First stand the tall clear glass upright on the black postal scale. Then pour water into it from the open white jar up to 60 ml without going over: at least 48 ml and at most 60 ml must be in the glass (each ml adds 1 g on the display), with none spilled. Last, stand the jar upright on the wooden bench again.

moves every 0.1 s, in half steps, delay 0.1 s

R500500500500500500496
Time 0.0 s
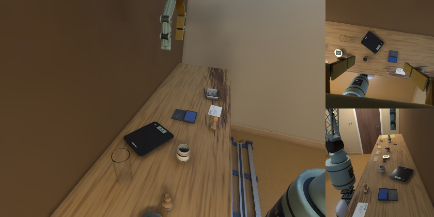C534 R512536422500600500533500595176e598426346

R494508492500504500500
R486522478500510500487
R476540461500516500500
R466554445500522500490
R460564435500526500500
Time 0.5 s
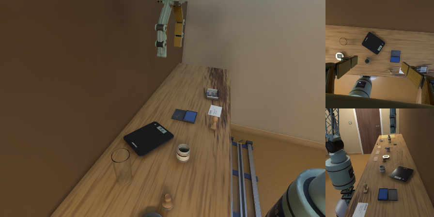C534 R508542416500600500541500591160e597426345

R455570430500530500489
R456570428499530503500
R456570428499530503489
R456570428499530503500
R452574427499530503489
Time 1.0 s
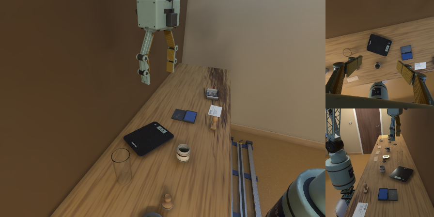C534 R497561397501600501564498576134e589428341

R454572427497530503500
R456570428498530505490
R456570428497532503500
R454568427497530503490
R452566423499530503500
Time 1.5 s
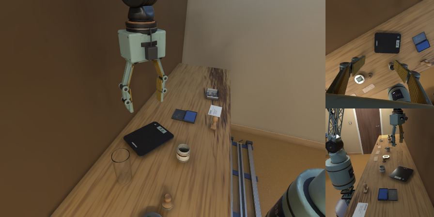C534 R484582376501600501585498553106e574433337

R451564421499530503500
R451556421497530503500
R454552427497528503500
R459542433497524503500
R463532442498520505500
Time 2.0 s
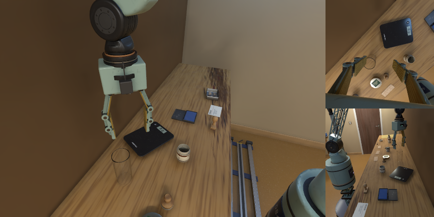C534 R472596356502600501596498529105e560439331

R471522454497516503500
R477516464497512503500
R483512477497508503500
hold
hold
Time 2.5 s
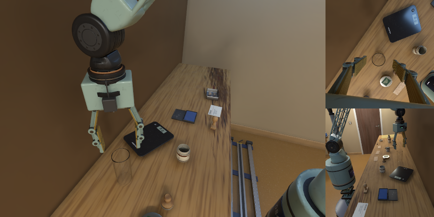C534 R467601347501600501598499519105e556441328

hold
R500502500500500500497
R497520497
R493542494500500500494
R493558494
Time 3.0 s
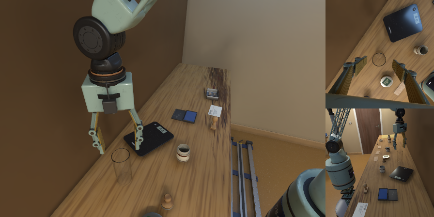C534 R466605347500600500598500519099e553442329

R496562495
R499556498
R500550500501500502497
R500538500
R502530499
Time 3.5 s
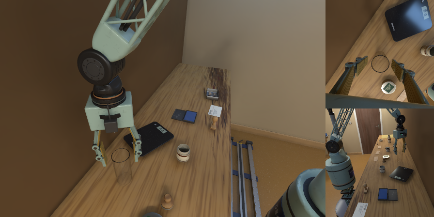C534 R466618347500600500598500519096e546447330

R500516500
hold
R500498500
R500500500500500500460
R500500500500500500460
R500500500500500500460
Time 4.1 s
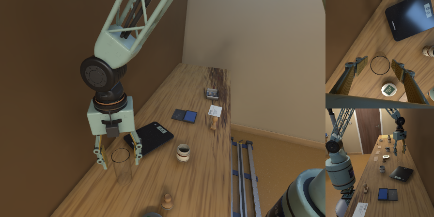C534 R466621346500600500598500519096e544449330

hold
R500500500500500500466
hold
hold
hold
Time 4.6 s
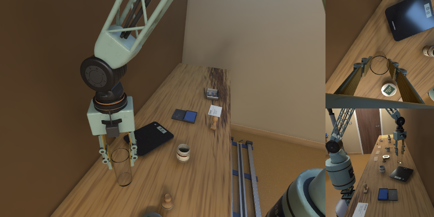C534 R466621346500600500598500519062e544449330

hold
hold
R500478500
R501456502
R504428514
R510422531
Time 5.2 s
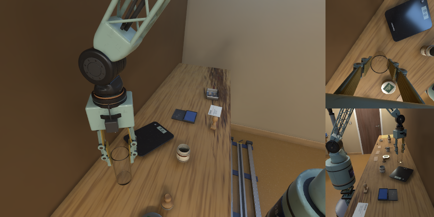C534 R466613347499600501598501519064e549445330

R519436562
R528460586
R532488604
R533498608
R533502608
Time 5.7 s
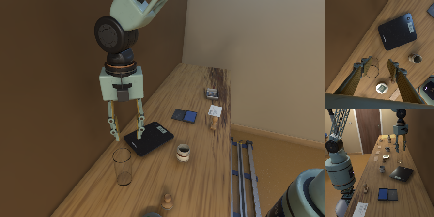C534 R473603369499600499598501519064e557442340

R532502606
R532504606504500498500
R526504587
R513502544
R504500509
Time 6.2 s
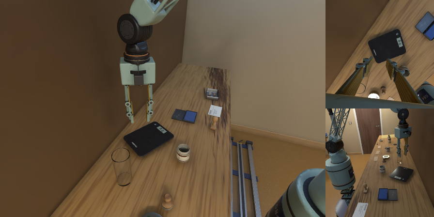C534 R479604392500600498598501519053e560443351

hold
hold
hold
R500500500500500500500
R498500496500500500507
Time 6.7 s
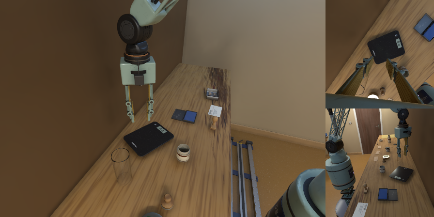C534 R479603392500600500598500519053e560443351

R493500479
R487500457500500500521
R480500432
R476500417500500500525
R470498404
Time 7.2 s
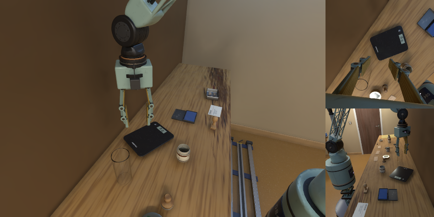C534 R476604379500600500598500519084e558442344

R468498400498500501520
R470500404498500501500
R474502413498500501506
R478502427
R483500438
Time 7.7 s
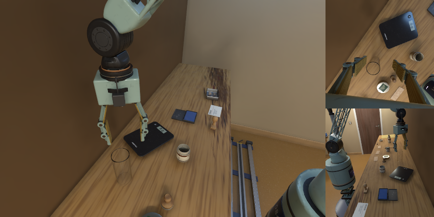C534 R469603355500600502598500519105e555442332

R485500452
R489500466
R494500483
hold
R500500500
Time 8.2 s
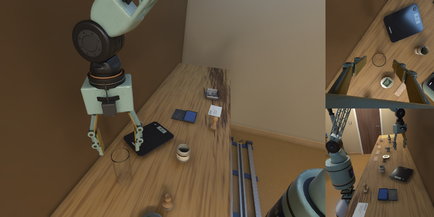C534 R466603347500600501598500519105e554442328

hold
R500506500500500500497
R499522498500500500497
R496542495
R496556495
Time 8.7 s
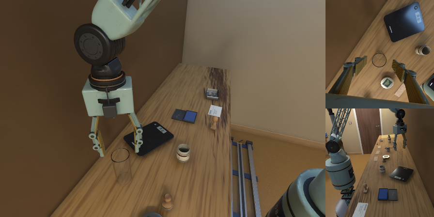C534 R466608347500600500598500519102e551444329

R499558498500500500496
R500552500
R500544500
R502536499
R500526500
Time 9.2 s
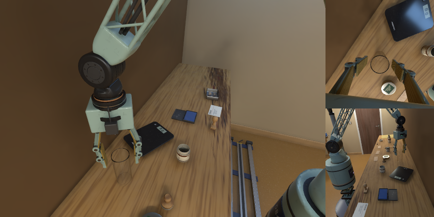C534 R466620347501600500598499519098e544448330

R500514500
hold
hold
R500498500500500500460
R500500500500500500460
R500500500500500500460
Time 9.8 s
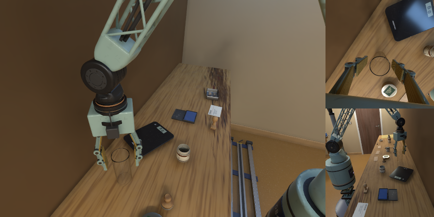C534 R466622347500600500598500519097e543450331

R500500500500500500462
hold
hold
hold
hold
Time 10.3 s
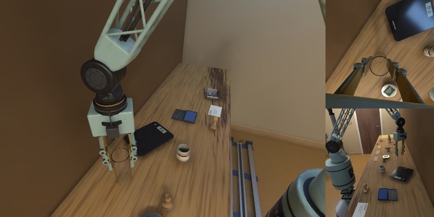C534 R466623347500600500598500519062e543450331

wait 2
R500480500
R501456502
R504428514
R510418531
R520436559
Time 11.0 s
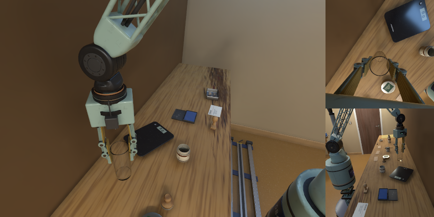C534 R466612348500600500598500519062e548446330

R526460587
R530486605
R533494608
R534498605
R534498605
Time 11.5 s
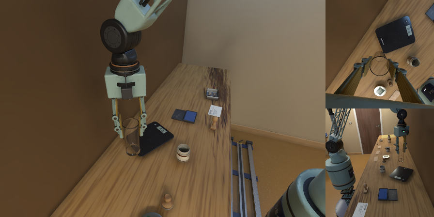C534 R473605372500600498598501519062e556443341

R532500606
R531504602
R527520589
R522536569
R513548544
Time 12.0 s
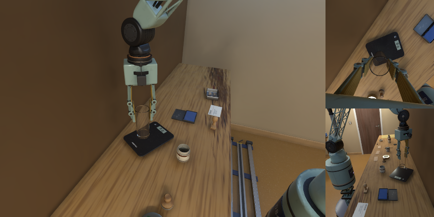C534 R481608398500600498598500519062e559445355

R508548523
R503540507
R501530502
R499512498
hold
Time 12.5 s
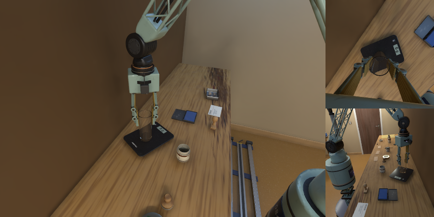C534 R483618403500600500598500519062e554450360

hold
hold
R500502500500500500530
hold
hold
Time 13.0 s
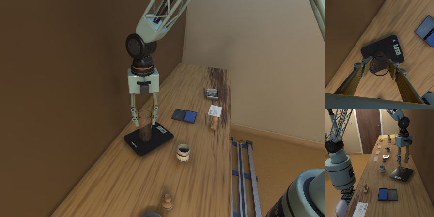C534 R482618403500600500598500519063e554450360

hold
hold
hold
hold
hold
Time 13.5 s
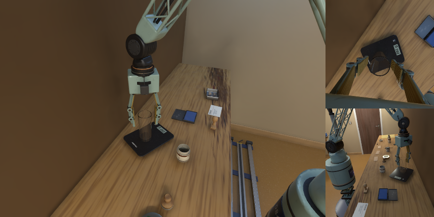C534 R482618403500600500598500519092e554450360

R500472500
R502440499498500501500
R509412496491500500503
R523408492483500497500
R554432482475500494500
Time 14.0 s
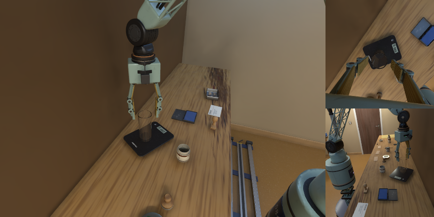C534 R484603402500600495598500519095e562444358

R584460471471500493500
R596498465466500493500
R597526463466500493503
R588556467465500491500
R579572471465500491500
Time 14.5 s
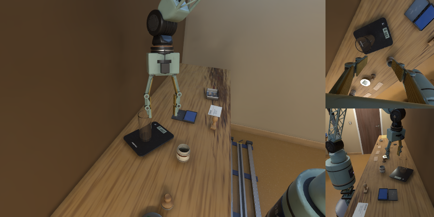C534 R505601394504596473598501519098e571441362

R566580477467500491500
R558576478470498492500
R550566480475498494500
R542556486480500494503
R534542487485500496500
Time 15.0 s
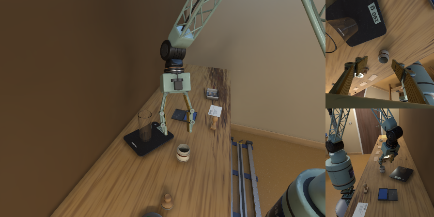C534 R522621388509585448598501519098e564454383

R525532491488500497500
R513516494
R504506500
hold
hold
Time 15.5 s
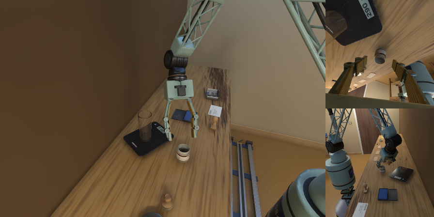C534 R525625387510582443598500519101e563458388

hold
hold
R504518489500500500496
R507538477500500500492
R508554468
R507554466500500500497
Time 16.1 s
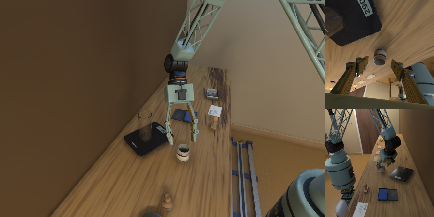C534 R526632383511582443598500519093e559461389

R506548469
R506540473
R505532478
R503524483
R500512491
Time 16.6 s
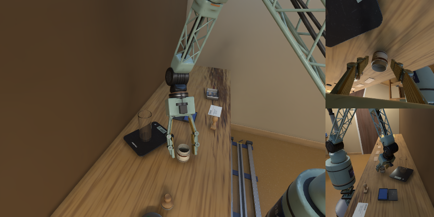C534 R528642377511582443598500519090e555465391

hold
hold
R500500500502500499460
R500500500500500500460
R500500500500500500460
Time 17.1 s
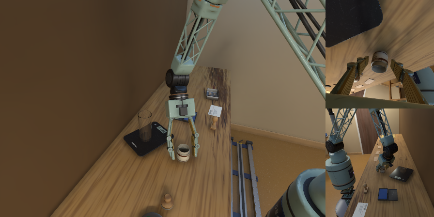C534 R528643376511582444598500519081e554466390

R501500502500500500467
hold
hold
hold
hold
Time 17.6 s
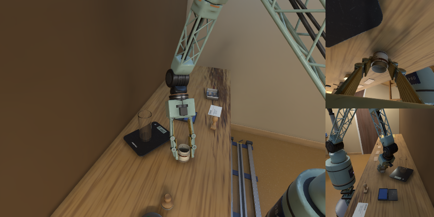C534 R528643376511582444598500519059e554466390

R500482500
R498462501
R494438505
R488426508
R479414516504500500500
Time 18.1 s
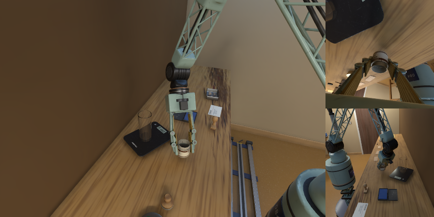C534 R527634377510583444598500518059e558461387

R470410522510500502500
R459412530514498502500
R450420536516498502500
R444426541519500503500
R442430546520500504500
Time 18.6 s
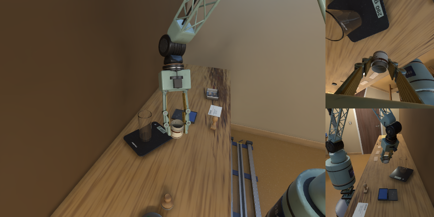C534 R517611384509589455598500519059e567447373

R434438549520500504500
R428450554520500504500
R424466556520500504500
R424478556520500504500
R430490554520500506500
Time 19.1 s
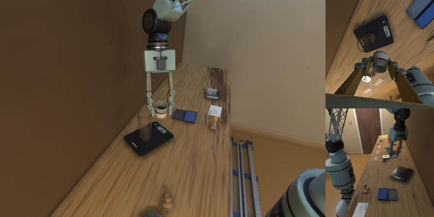C534 R497597399506596472598499519059e566445366

R434500547518500505500
R444502541516500506500
R451504537515500504500
R464504527513500505500
R472504521
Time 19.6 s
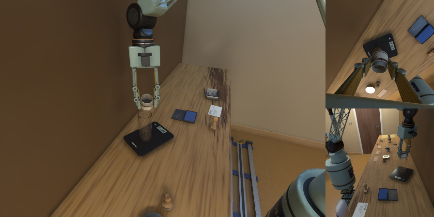C534 R483597409504599484598499519059e560448366

R483502512506500504500
hold
hold
hold
hold
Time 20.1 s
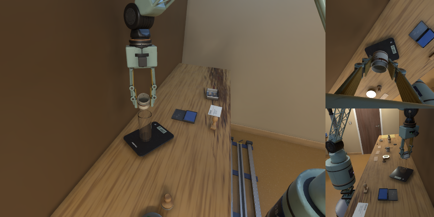C534 R481597410502599487598500519059e560448366

hold
R501498502509500500500
R501496502519502503500
R500494500526502504500
R500496500528500505500
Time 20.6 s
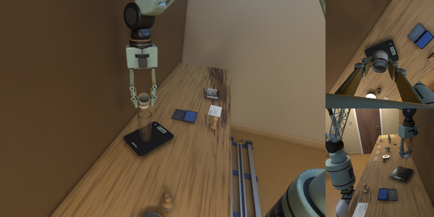C534 R481597411501600497598500518059e562445361

R500498500528498505500
R500500500527500506500
R499504498526500504500
R499506498526500504500
R499506498526500504500
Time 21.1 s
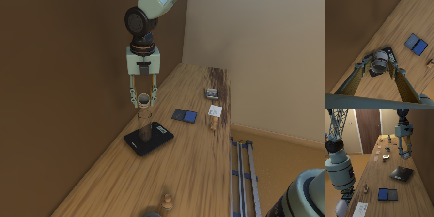C534 R481597411496598517598500519059e565441353

R501506497526500504500
R501506497524500505500
R501506497523500503500
R501504497521500502500
R498504496521500502500
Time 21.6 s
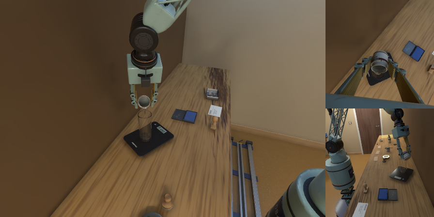C534 R481599411492592539598500519059e564439344

R501502497521500504500
R499502498520500504500
R499502498514500502500
hold
hold
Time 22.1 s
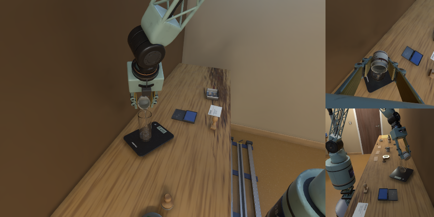C534 R481600411490585551598500519059e562439340

hold
hold
R502500499504500500500
R501500497510500502500
R501502497512500503500
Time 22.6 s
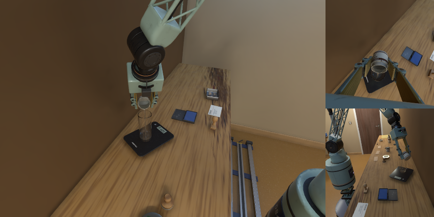C534 R481600410490585552598500519059e562439340

R501502497512500501500
R501502497512500501500
R499500498512500501500
R499500498509500500500
R500500500502500499500
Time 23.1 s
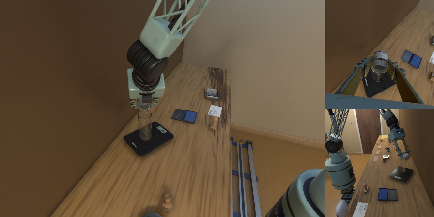C534 R481600410488579561598500519059e560440337

R501498502488500499500
R502496504476500495500
R501496506469500494500
R497494503467500495500
R498494505467500495500
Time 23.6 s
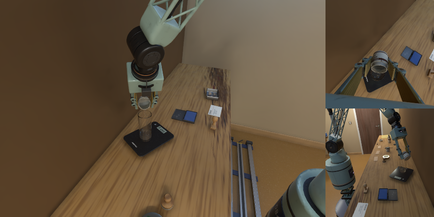C534 R481600411491587549598499519059e562439340

R499492503467500495500
R499492503467500495500
R498490501465500496500
R496492502470500496500
R496494502480500500500
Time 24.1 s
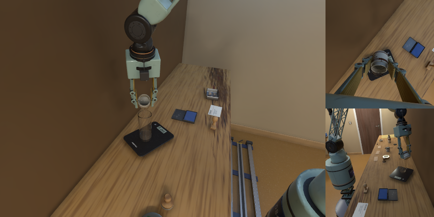C534 R481597411497597522598499519059e565440349

hold
hold
hold
hold
hold
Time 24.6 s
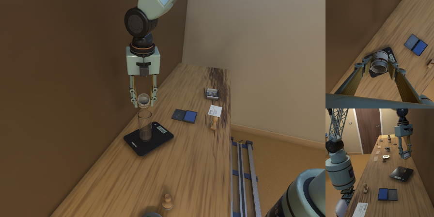C534 R481597411496599517598500519058e565441352

R500500500
hold
hold
hold
hold
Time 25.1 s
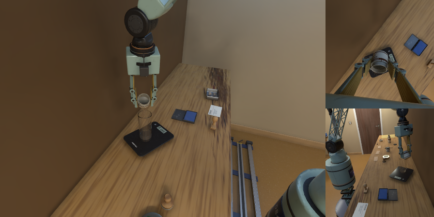C534 R481597411497599517598500519058e565441352

hold
hold
R500498500488500497500
R500496500473500494500
R500500500462500493500
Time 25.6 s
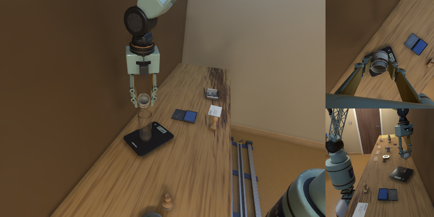C534 R481597411499600509598500519058e564442355

R504504494460500494500
R524498480467500495500
R549492463475500498500
R573494443477500497500
R583506436474500496500
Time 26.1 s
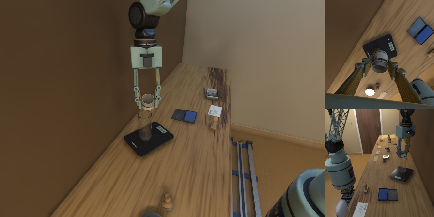C534 R490596404502599483598501519058e566443362

R583526436471500493500
R582540439470498492500
R576558444470498492500
R570568446470500492500
R569572449470500492500
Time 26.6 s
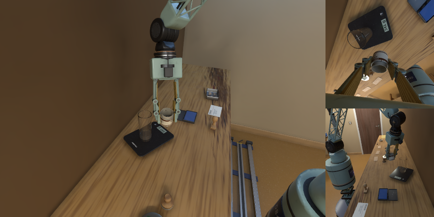C534 R509606390506593463598501519058e569444367

R567574450473500493500
R563578454475500494500
R554584458480500496500
R540584471
R527578481497498499500
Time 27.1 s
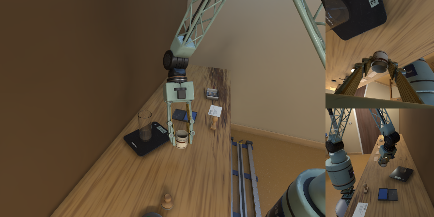C534 R526629377510582443598501518058e560458385

R515566489
R506556495
R502542499
R502530499
R500514500
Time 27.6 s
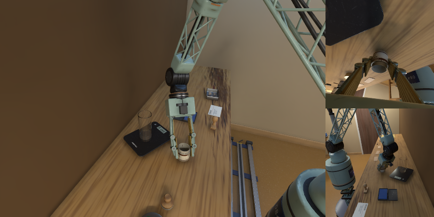C534 R528643376511582443598500519058e554466391

hold
hold
hold
R500502500500500500531
hold
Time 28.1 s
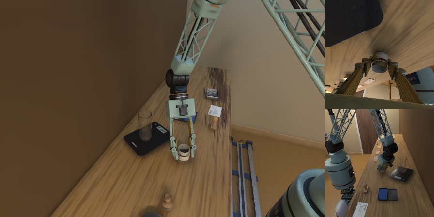C534 R528643376511582444598500519058e554466390

hold
hold
R500500500
hold
R499496503
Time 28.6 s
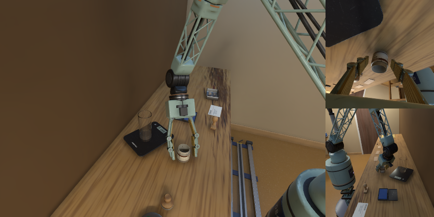C534 R528643376511582444598500519090e554466390

R498476514
R495452528
R494428540
R493418543
R492418536
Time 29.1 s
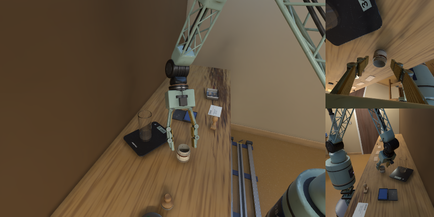C534 R526629383510582444598500519090e561459387

R494426527
R496438521
R498450516
R500472509
hold
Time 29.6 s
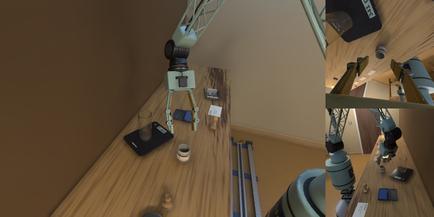C534 R526614389510583445598500519090e568452383

hold
hold
hold
hold
hold
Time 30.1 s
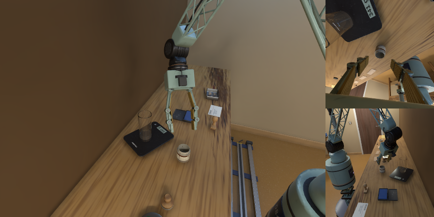C534 R525615389511582444598500519090e568453384

hold
hold
hold
hold
hold
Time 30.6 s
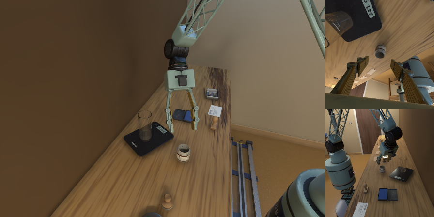C534 R525615389511582444598500519090e568453384

hold
hold
hold
hold
hold
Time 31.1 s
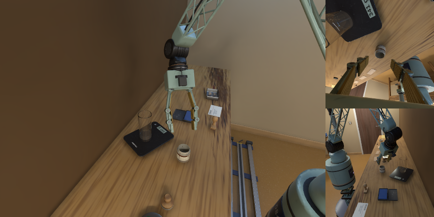C534 R525615389511582444598500519090e568453384

done
